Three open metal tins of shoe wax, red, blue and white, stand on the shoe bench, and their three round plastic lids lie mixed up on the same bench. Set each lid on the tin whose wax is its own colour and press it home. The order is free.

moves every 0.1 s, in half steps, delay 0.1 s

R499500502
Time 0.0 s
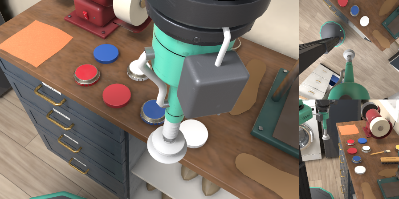C553 R509566284501600500597499522040e443452289

R504508511
R511520523
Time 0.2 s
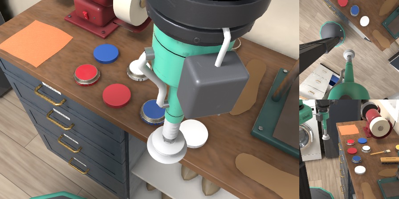C553 R510566285501600500597499522040e444452289

R519538541
R529554557
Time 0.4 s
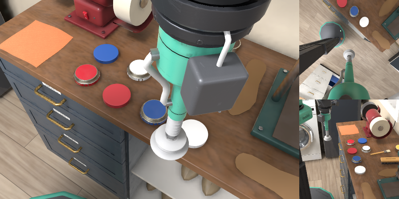C553 R512570288501600500598499522040e447454290

R537566568
R540572572
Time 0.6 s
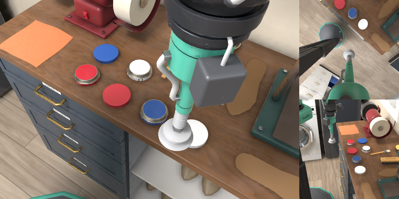C553 R515577295500600500597500522040e454458293

R539572574
R539570574
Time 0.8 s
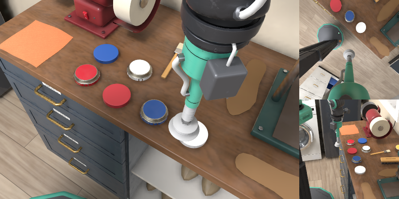C553 R520585303500600500597500522040e461463297

R536570570
R535572567
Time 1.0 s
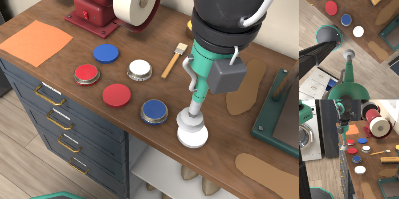C553 R524593311500600499597500522040e468469301

R535576565
R534580562500500500500
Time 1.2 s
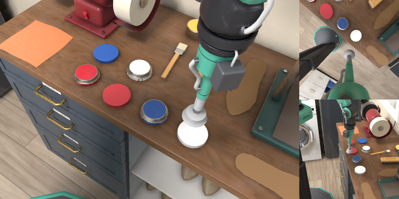C553 R528601318500600500597500522040e473476305

R529586557
R525590548
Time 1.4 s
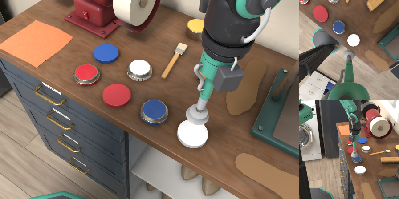C553 R532610324499600499597501522040e479484310

R518590536
R511584523
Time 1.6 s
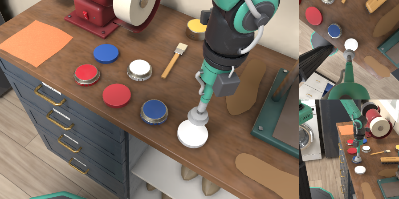C553 R534620328499600499597501522040e483493313

R504568513
R501548507
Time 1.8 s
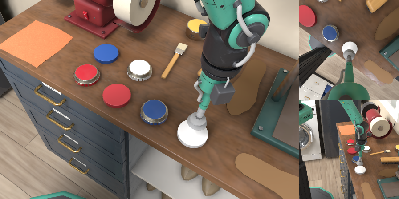C553 R535628330499600499597501522040e485500314

R499526502
R498510499
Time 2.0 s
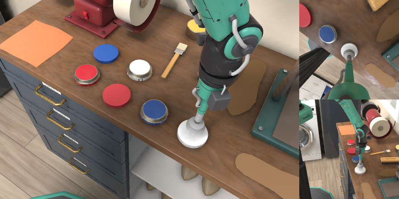C553 R535632330499600499597501522040e486502314

hold
hold
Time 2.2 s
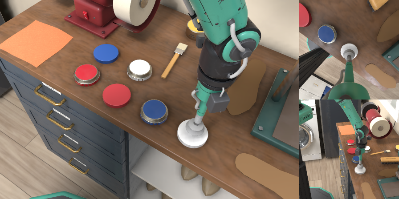C553 R535632330500600500597500522040e486503314

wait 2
R497498501
R496496503
hold
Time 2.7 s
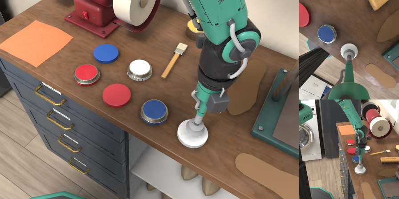C553 R535632330500600500597500522040e485502314

hold
R497502501
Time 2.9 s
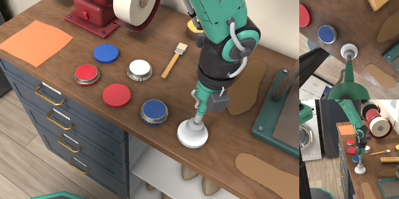C553 R535632330500600500597500522040e485502314

R497516501
R496530503
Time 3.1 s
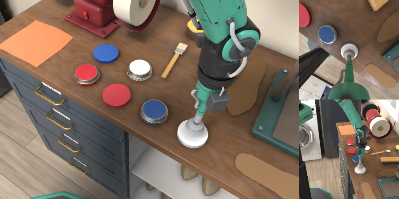C553 R535632330500600500597500522040e486503315

R496532503
R499524502501500498460
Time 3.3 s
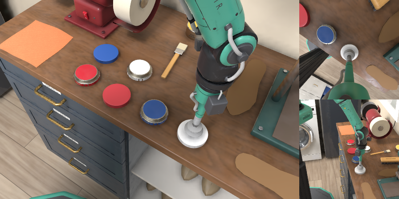C553 R534636330500600500597500522040e486507315

R498516499
R498508499
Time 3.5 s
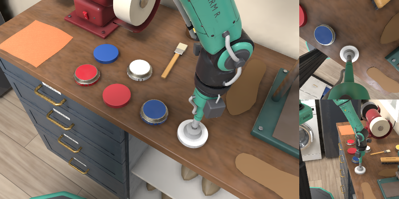C553 R535638330500600500597500522040e487508315

hold
R497500501
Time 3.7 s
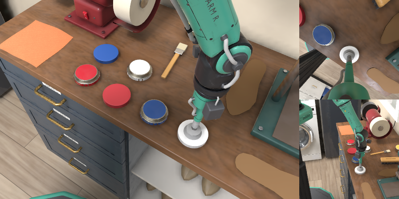C553 R534639330500600500597500522000e487508315

R501498503
R504494504
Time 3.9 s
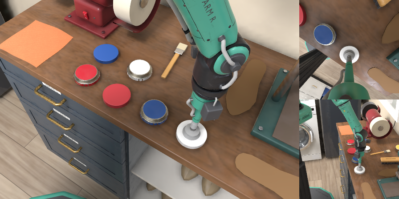C553 R534638330501600500597499522000e487508315

R504480504
R500464509
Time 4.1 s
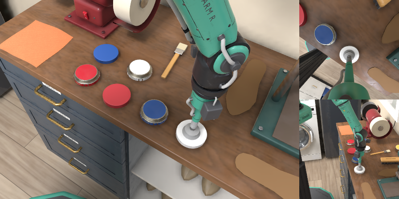C553 R534638330500600500597500522000e486507315

R486450529
R467448553499500502500
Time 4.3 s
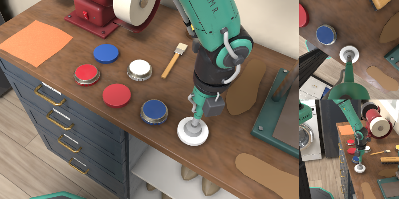C553 R533633331501600500597499522000e485502316

R455462571
R447480583
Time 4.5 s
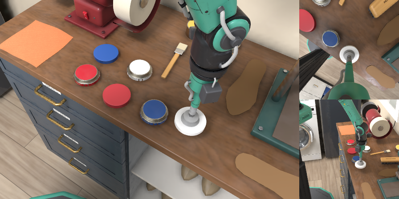C553 R529627337501600500597499522000e481497320

R445494586
R446498589
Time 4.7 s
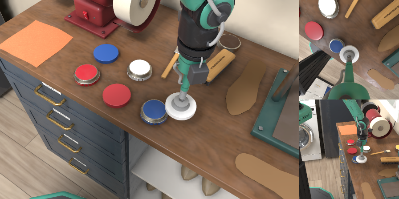C553 R523626346500600500597500522000e478496326

R446500589
R446502589
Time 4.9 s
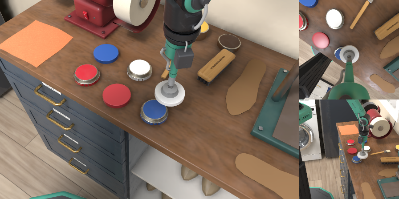C553 R517625356500600500597500522000e474495331

R447504587
R447506583
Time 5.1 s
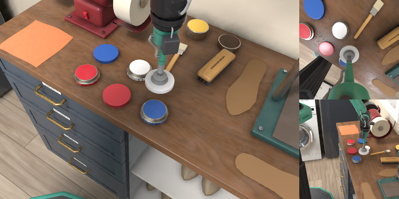C553 R511626365500600500597500522000e471496337

R454510573
R466514559
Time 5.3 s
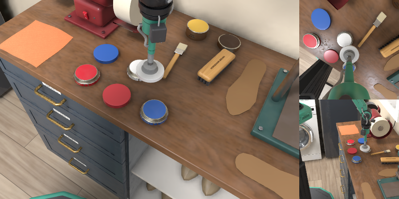C553 R505626374500600500597500522000e467497341

R478520538
R492520521
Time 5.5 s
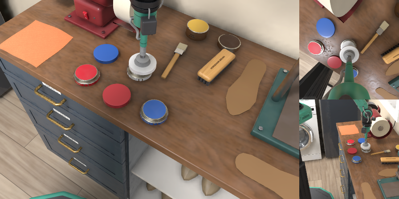C553 R502628379500600500597500522000e466499344

R498514508
hold
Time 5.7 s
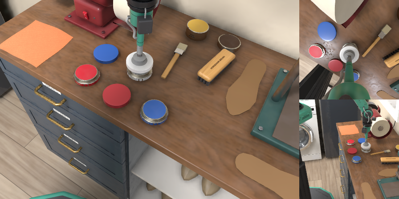C553 R501630380500600500597500522000e466501344

R501502503
hold
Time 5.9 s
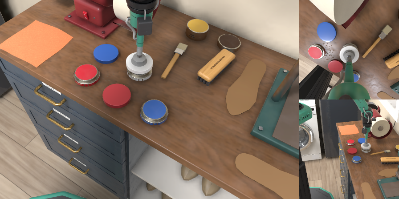C553 R501630380500600500597500522000e466501344

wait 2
R504502502
R507504504
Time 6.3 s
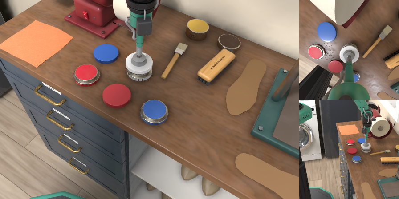C553 R501630380500600500597500522000e466501344

hold
hold
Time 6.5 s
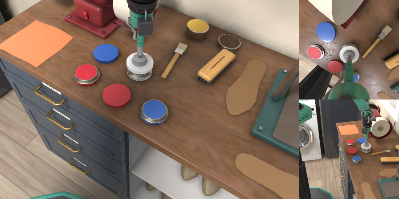C553 R501630381500600500597500522000e466501344

hold
R498510504503500495500
R496516503506500492500
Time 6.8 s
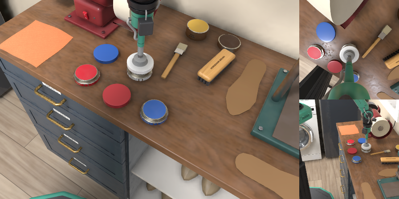C553 R502630381500600501597499522000e466501345

R496518503508500493500
R501512503507500495500
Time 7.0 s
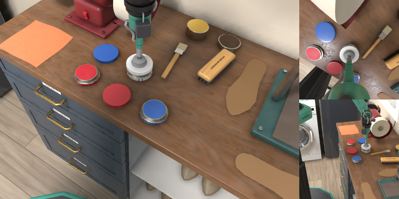C553 R501632381504600503597496522000e466501344

R506510505
R507508508497500501500
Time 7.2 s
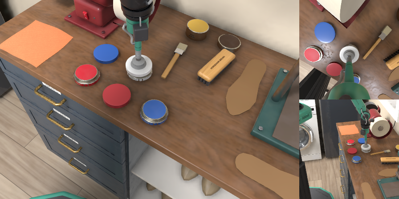C553 R501633381505600506597494522000e466501344

R505508507492500507500
R504510506490500511500
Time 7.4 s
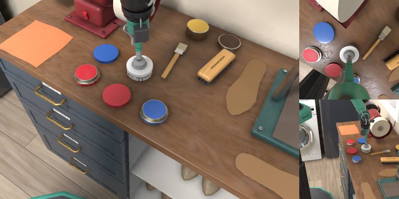C553 R501634381504600504597495522000e466503345

R503514504
R500518500496500503500
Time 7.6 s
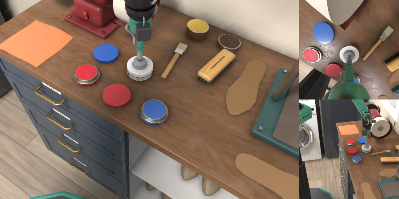C553 R502635382500600501597500522000e467506346

R499520497
R497528496
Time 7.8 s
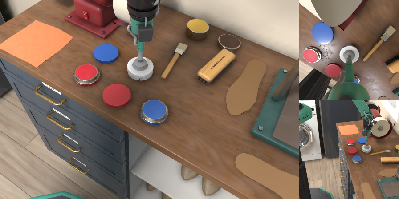C553 R502636382500600500597500522000e467507346

R497534496
R496538496499500502530
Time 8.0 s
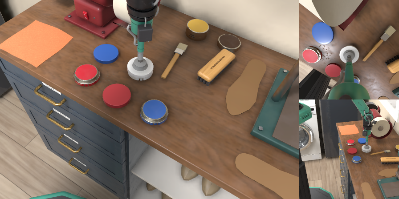C553 R502636382501600501597499522000e467507346

R497534496
R497528496
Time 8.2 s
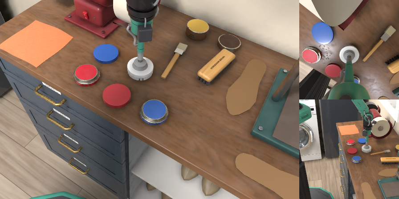C553 R502636382501600501597499522000e467508346

R497524496
hold
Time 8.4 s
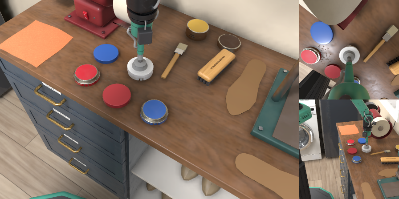C553 R502640382499600500597501522040e467509346

hold
hold
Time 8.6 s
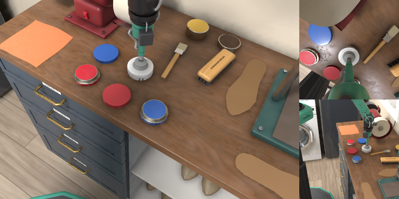C553 R502639382500600500597500522040e467508346

hold
R496504496
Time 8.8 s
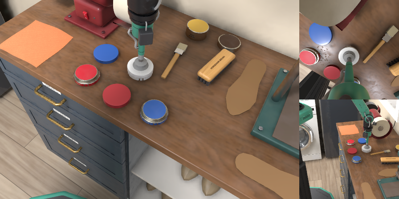C553 R502639382500600500597500522040e467508346

hold
hold
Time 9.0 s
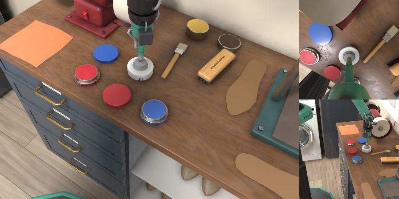C553 R502639382500600500597500522040e467508346

R496484496
R493464492
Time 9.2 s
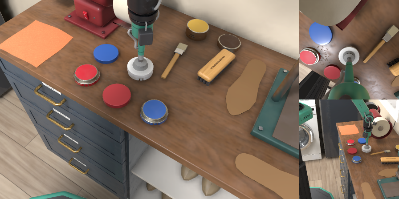C553 R502638382500600500597500522040e467507346

R483446476
R472438454
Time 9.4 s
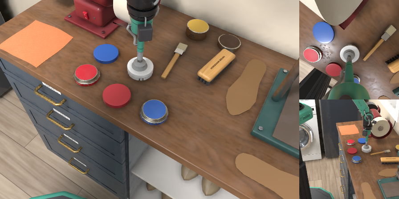C553 R500632380500600500597500522040e466501344

R458454432
R449482416
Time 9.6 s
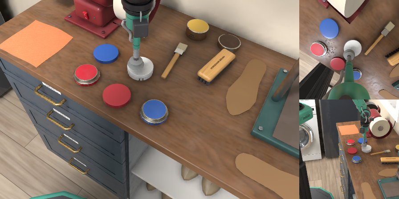C553 R496627373500600500597500522040e464493341

R448506417
R458518432
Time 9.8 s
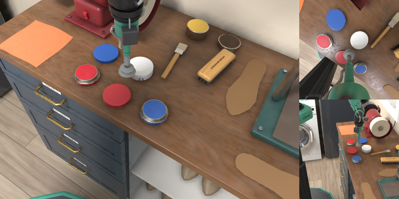C553 R491627364500600501597500522040e463489338

R474526458
R488526480
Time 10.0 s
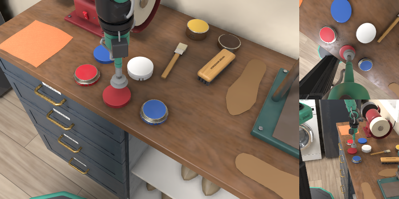C553 R488630359500600501597500522040e464489337

R495518493
R500506500
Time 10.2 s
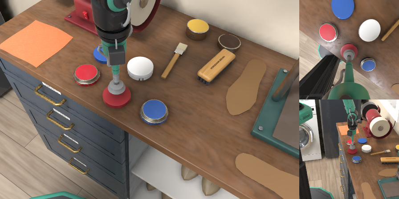C553 R487632358500600500597500522040e464490337

hold
hold
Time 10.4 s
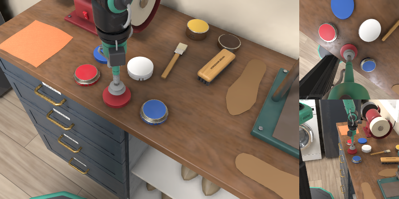C553 R487632358500600500597500522040e465490337

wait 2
R496498498
hold
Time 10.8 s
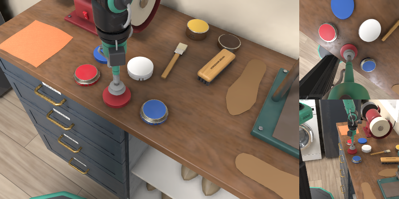C553 R487632358500600500597500522040e464490337

R497498496
hold
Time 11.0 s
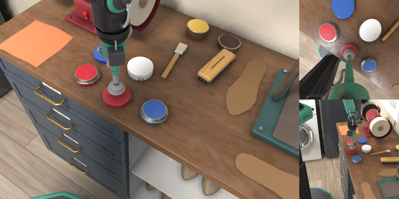C553 R487632358500600500597500522040e464490337

R498498499
hold
R500504500
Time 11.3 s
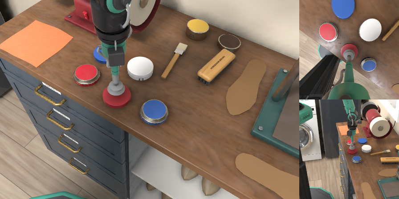C553 R487632358500600500597500522040e464490337

R500520500
R498532499
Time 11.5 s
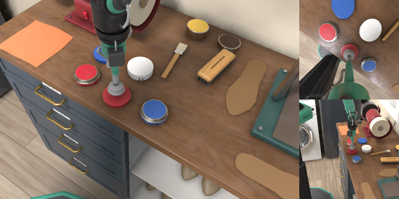C553 R487634358500600500597500522040e465491337

R498534499
R500524500500500500460
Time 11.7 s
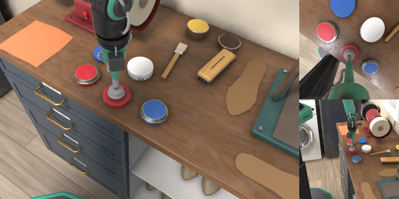C553 R487638358500600500597500522040e466495338

R498514499
R498506499
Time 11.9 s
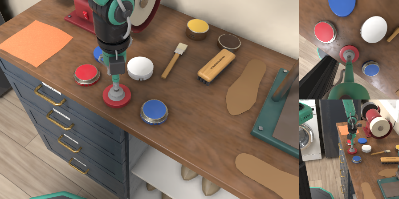C553 R487639358499600500597501522040e466496339

hold
R498498499
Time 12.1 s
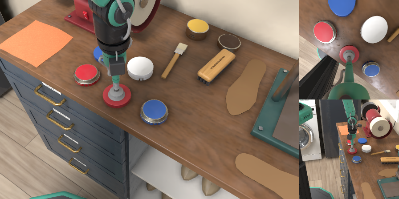C553 R487639357500600500597500522000e466496339

R502496501
R503488504
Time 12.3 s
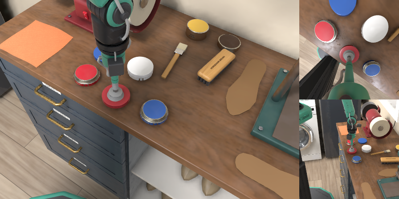C553 R486639357500600500597500522000e466496339

R502474505
R492458512
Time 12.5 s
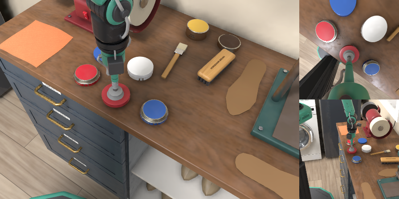C553 R486636357500600500597500522000e466494338

R470446528
R447448543
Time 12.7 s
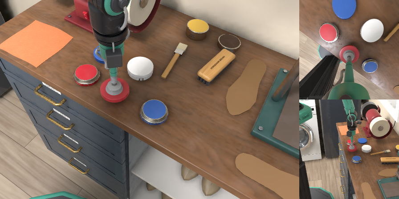C553 R483630360500600500597500522000e462489338

R431470557
R426492561
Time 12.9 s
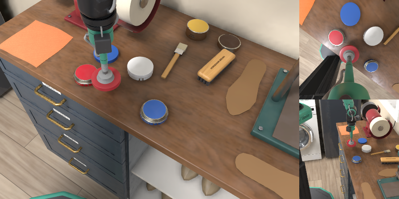C553 R476626365500600500597500522000e456485341

R436508555
R452516541
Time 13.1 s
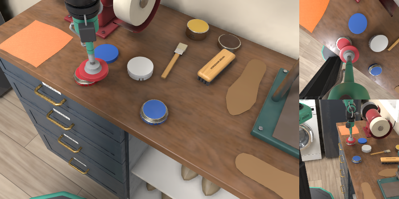C553 R469627371500600500597500523000e451486345

R472522524
R488522510500500500500
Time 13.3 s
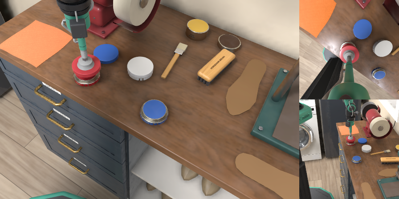C553 R465629374500600500597500522000e449488348

R498514504
hold
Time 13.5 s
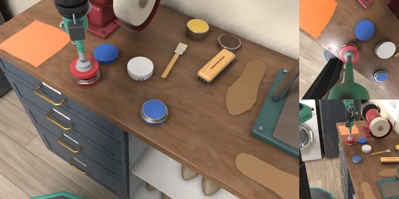C553 R464631374500600500597500523000e449489349

hold
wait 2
R503502504
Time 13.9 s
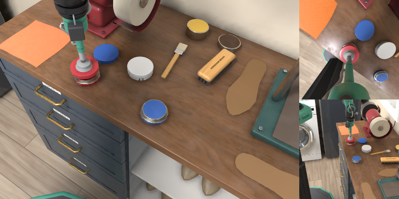C553 R464631374500600500597500523000e449489349

R504502506
hold
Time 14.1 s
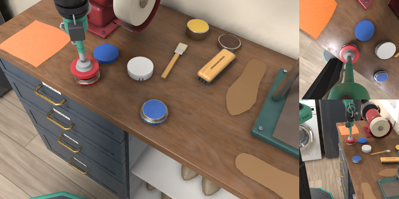C553 R465631374500600500597500523000e449489349

R503502504
hold
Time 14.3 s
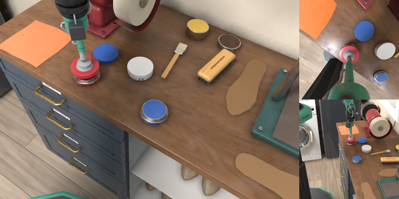C553 R465631375500600500597500523000e449489349

hold
R500510500506500496500
R497518496510500494500
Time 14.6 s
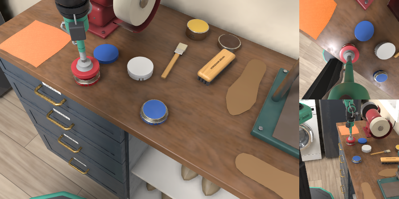C553 R465631375501600501597499523000e449489349

R497518496510500494500
R501512503506500496500
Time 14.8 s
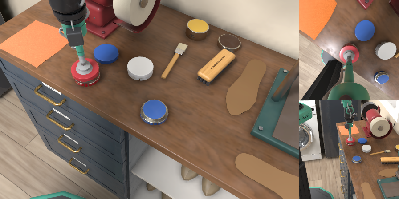C553 R464633374503600505597495522000e449490349

R504508506
R506506510497500501500
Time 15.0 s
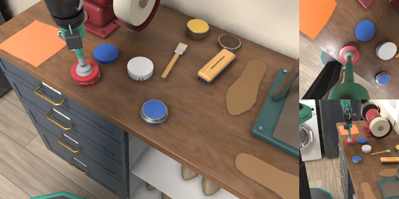C553 R464634374504600506597495522000e449491349

R505508507493500505500
R503512504487500507500
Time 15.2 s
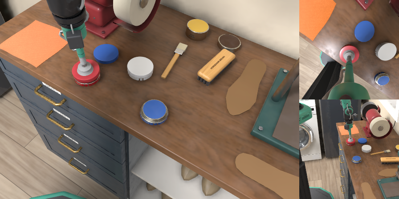C553 R465635375503600504597496522000e450492350

R501514503490500506500
R499516502
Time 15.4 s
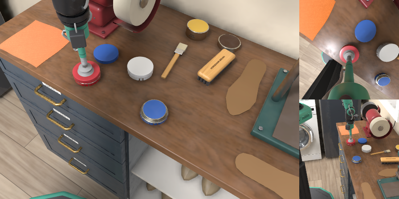C553 R465636375500600500597500523000e450494351

R498522499
R499530497
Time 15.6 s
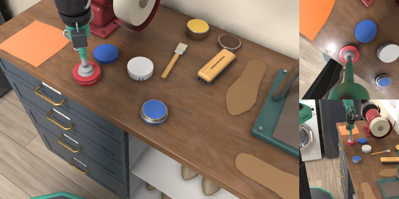C553 R465636375500600500597500523000e450494351

R499534497
R497538496500500500530
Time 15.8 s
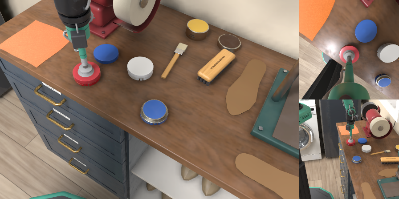C553 R465637375500600500597500523000e450495351

R497532496
R499526497
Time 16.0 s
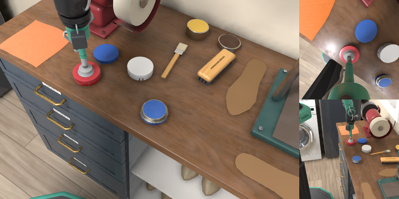C553 R465638375500600501597500523040e451496351

R499518497
hold
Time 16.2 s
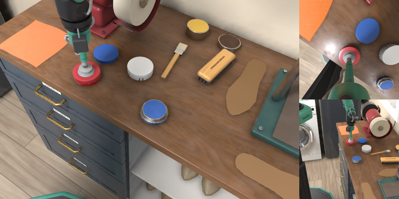C553 R465640375500600500597500523040e451496351

hold
hold
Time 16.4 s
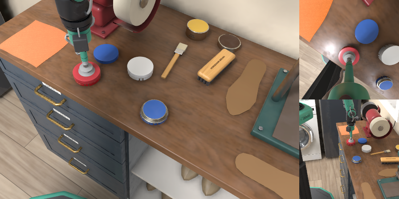C553 R465639375500600501597500523040e451496351

R496484494
R498464499
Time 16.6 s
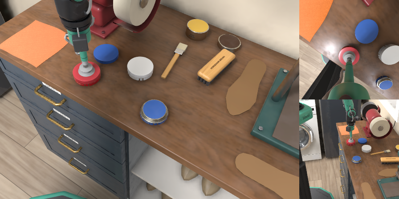C553 R465638375500600500597500523040e450495351

R507444517
R519436539
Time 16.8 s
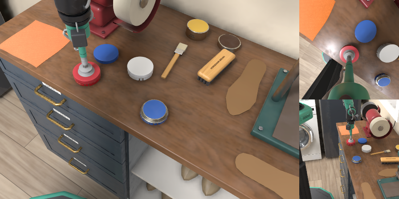C553 R465633376500600500597500523040e449491349

R533452564
R542478582
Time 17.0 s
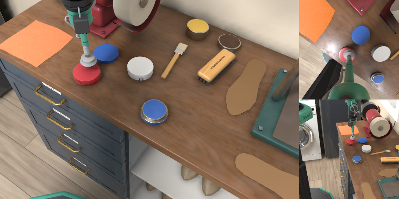C553 R469627383500600501597499523040e449489349

R542504582
R536518570
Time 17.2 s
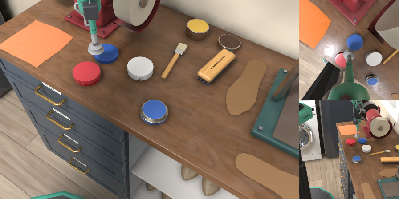C553 R473627392500600500597500523040e450493352

R522528540
R511526519
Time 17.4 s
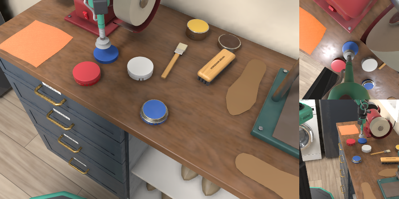C553 R476630397500600500597500523040e451499354

R501516503
hold
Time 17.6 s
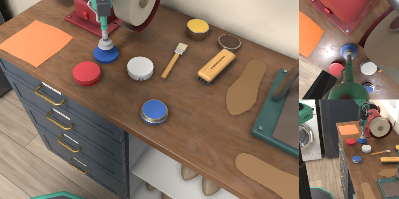C553 R476632398500600500597500523040e451501355

hold
hold
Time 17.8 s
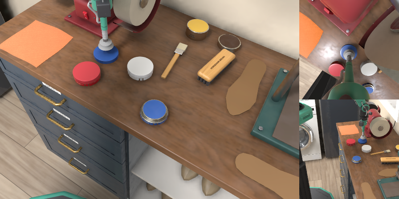C553 R476632398500600500597500523040e451501355

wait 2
R499498497
R498496495
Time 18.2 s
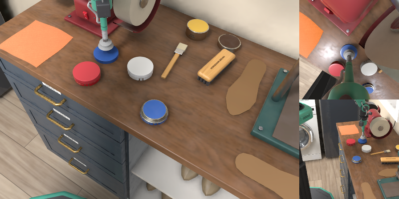C553 R476632398500600500597500523040e451501355

hold
hold
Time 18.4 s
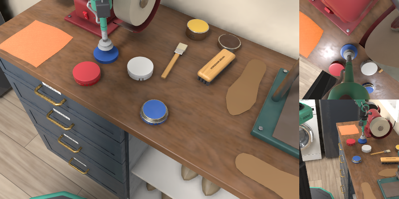C553 R476632397500600500597500523040e451500355

R499500497
hold
R499502497
R499516497
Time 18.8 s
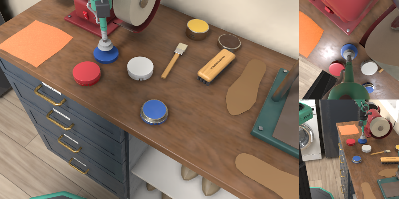C553 R476632397500600500597500523040e451501355

R499530497
R499534497
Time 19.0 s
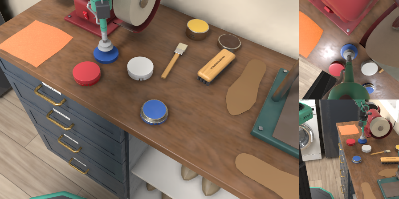C553 R476634397500600500597500523040e452503355

R499528497500500500460
R499514497
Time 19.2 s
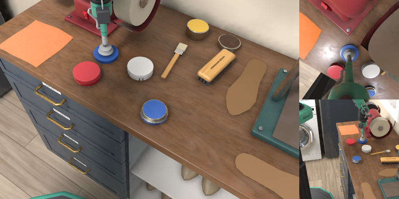C553 R476638397500600500597500523040e452506356

R499506497
hold
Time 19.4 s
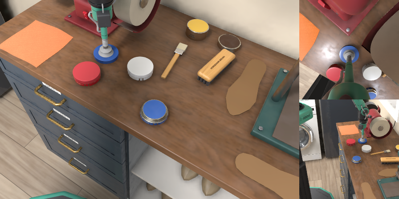C553 R476639397500600500597500523000e452506356

R499500497
R503498504
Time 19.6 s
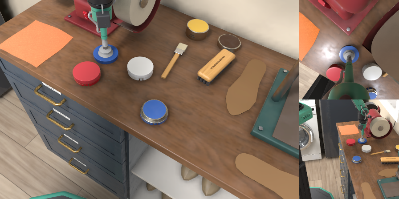C553 R476639396500600500597500523000e452507356

R504494506
R504478504
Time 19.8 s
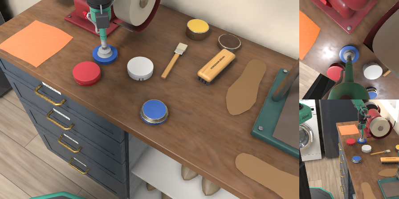C553 R476638396500600500597500523000e452506356

R507460495
R522448471
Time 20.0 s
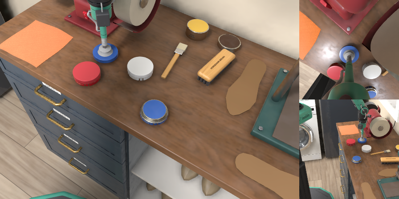C553 R476635396500600501597499523000e452502355

R539448446
R552464428
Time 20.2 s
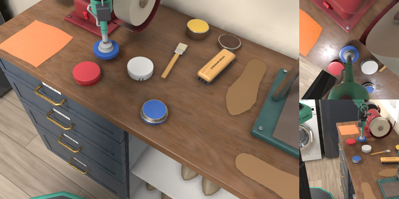C553 R479630392501600501597499523000e454496351

R559484420
R561496414
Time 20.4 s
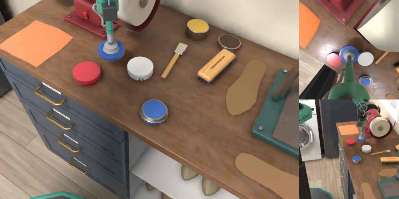C553 R484626384500600501597500523000e458493346

R561498414
R560500414
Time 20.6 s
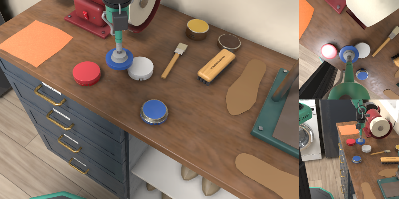C553 R491626374500600501597500523000e462491341

R560502414
R560504416
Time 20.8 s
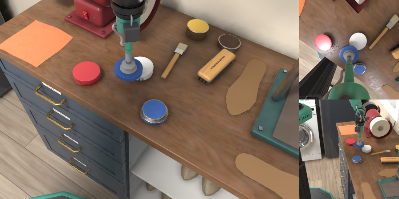C553 R497626364500600501597500523000e467490335

R559506420
R551510430
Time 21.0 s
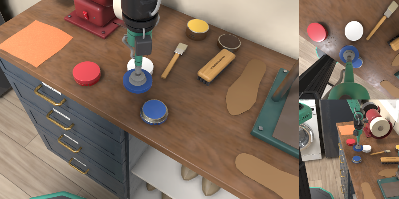C553 R504626355500600501597500523000e471491330

R541514445
R526520466
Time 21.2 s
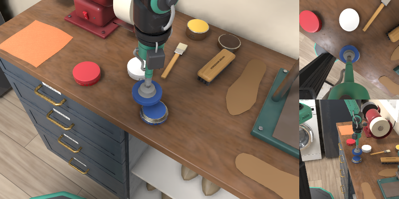C553 R509627348500600500597500523000e474492326

R513522487
R504514497
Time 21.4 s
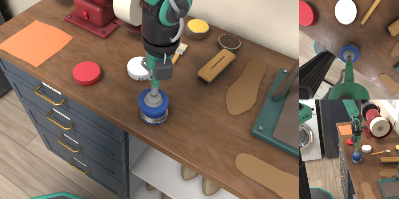C553 R511629345500600500597500523000e475494325

R502504501
hold
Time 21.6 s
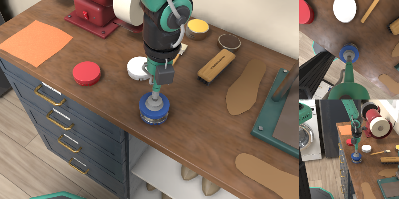C553 R511630344501600500597500523000e475494325

hold
hold
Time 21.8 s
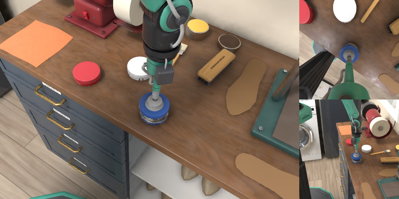C553 R511630344501600500597500523000e475494325

hold
R502502505
R503504508
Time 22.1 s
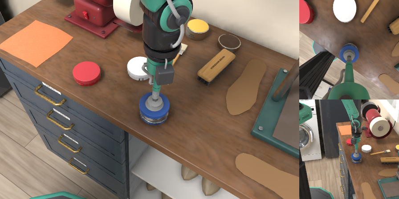C553 R511630344500600500597500523000e475494325

R504504506
hold
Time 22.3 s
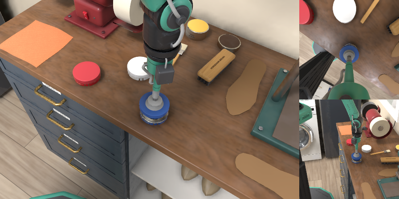C553 R511631345500600500597500523000e475494326

hold
R501502503
R499508502503500495500
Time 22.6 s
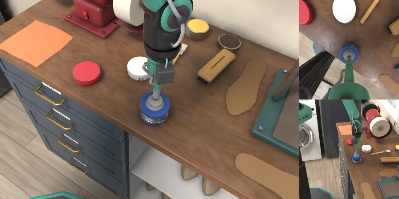C553 R511631345501600500597500523000e475494326

R498516499505500491500
R498516499505500491500
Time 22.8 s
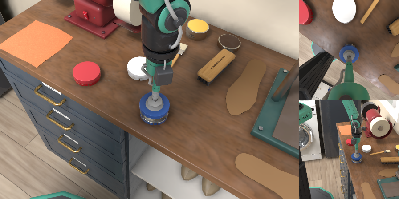C553 R511632345504600502597496523000e475494325

R502512501504500493500
R504508504
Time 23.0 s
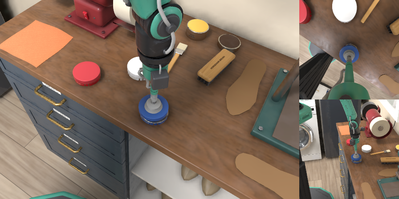C553 R511633345506600503597493523000e475495325

R508508506499500502500
R508508506495500509500
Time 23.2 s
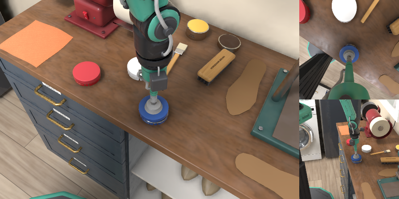C553 R511634345506600503597493523000e476495326

R504510504494500512500
R501514503495500509500
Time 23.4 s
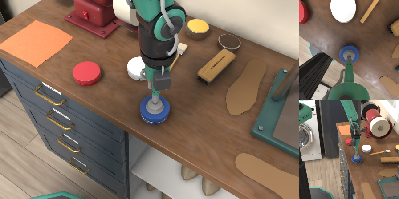C553 R512635345502600501597498523000e477498326

R500516500
R498520499
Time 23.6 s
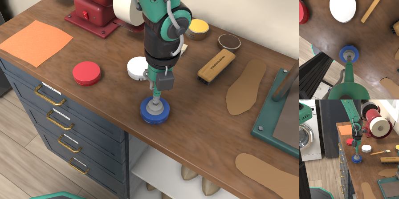C553 R512636345500600500597500523000e477499326

R496528498
R495532497
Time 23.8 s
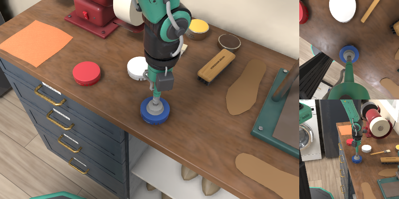C553 R512636345501600500597499523000e477499326

R495536497499500502530
R495532497
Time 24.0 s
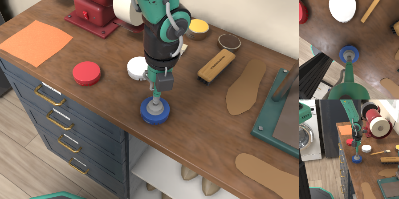C553 R512636345501600500597499523000e477500327

R496526498
R496516498
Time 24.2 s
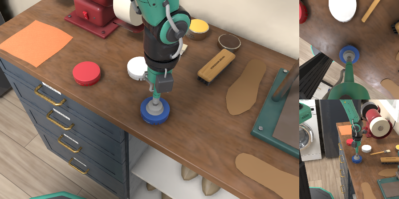C553 R512640345499600500597501523040e478502327

hold
hold
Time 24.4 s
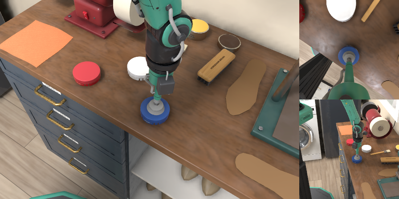C553 R512639345500600500597500523040e478501326

R494502499
R494500499
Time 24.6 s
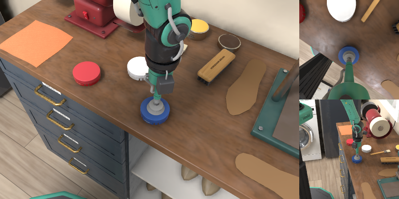C553 R512639345500600500597500523040e478501326

R494484499
R496460498
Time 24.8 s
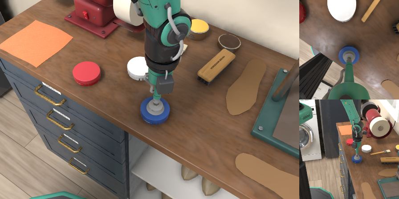C553 R512637345500600500597500523040e477500326

R496430498
R499404502
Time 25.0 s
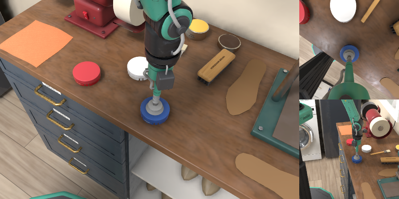C553 R512631345500600500597500523040e475494325

R499400502
R497410501
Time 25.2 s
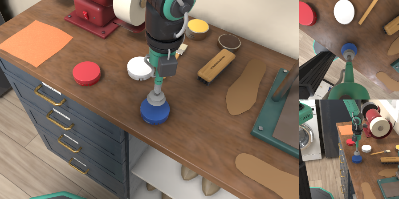C553 R512620345501600500597499523040e472486323

R498432499
R500454500
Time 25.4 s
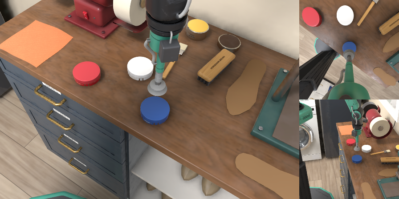C553 R512612345501600500597499523040e469481322

R500478500
hold
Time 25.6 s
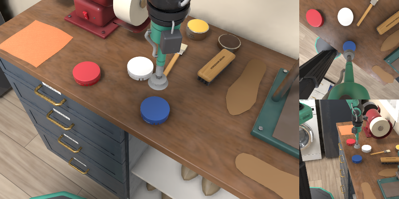C553 R512609345500600500597500523040e468479321

hold
hold
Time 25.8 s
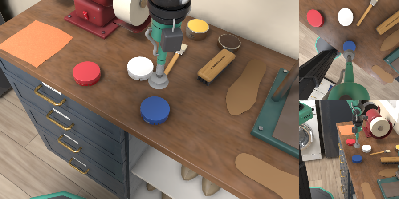C553 R512609345500600500597500523040e468479321

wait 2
R496498498
R495498497
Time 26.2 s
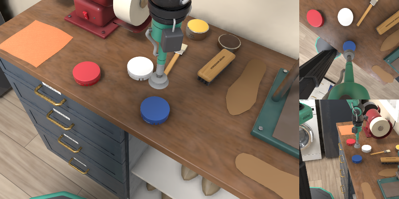C553 R512609345500600500597500523040e468479321

hold
hold
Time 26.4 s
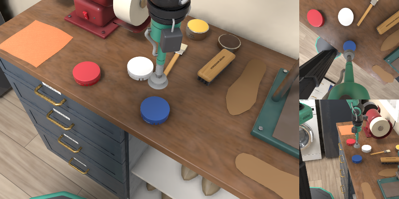C553 R511609345500600500597500523040e468479321

hold
hold
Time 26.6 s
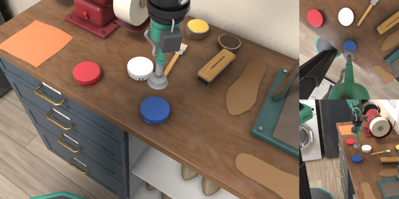C553 R511609345500600500597500523040e468479321

hold
hold
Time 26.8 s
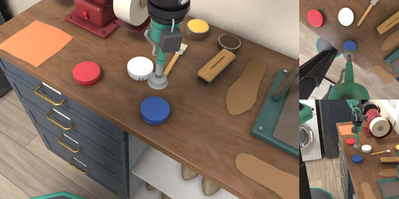C553 R511609345500600500597500523040e468479321

hold
hold
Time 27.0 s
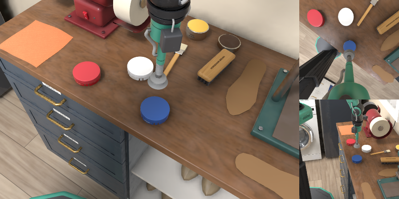C553 R511609345500600500597500523040e468479321

hold
hold
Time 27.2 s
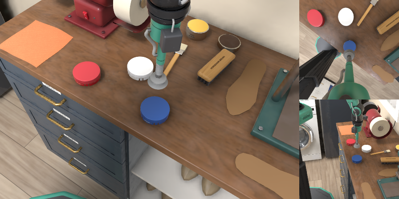C553 R511609345500600500597500523040e468479321

done
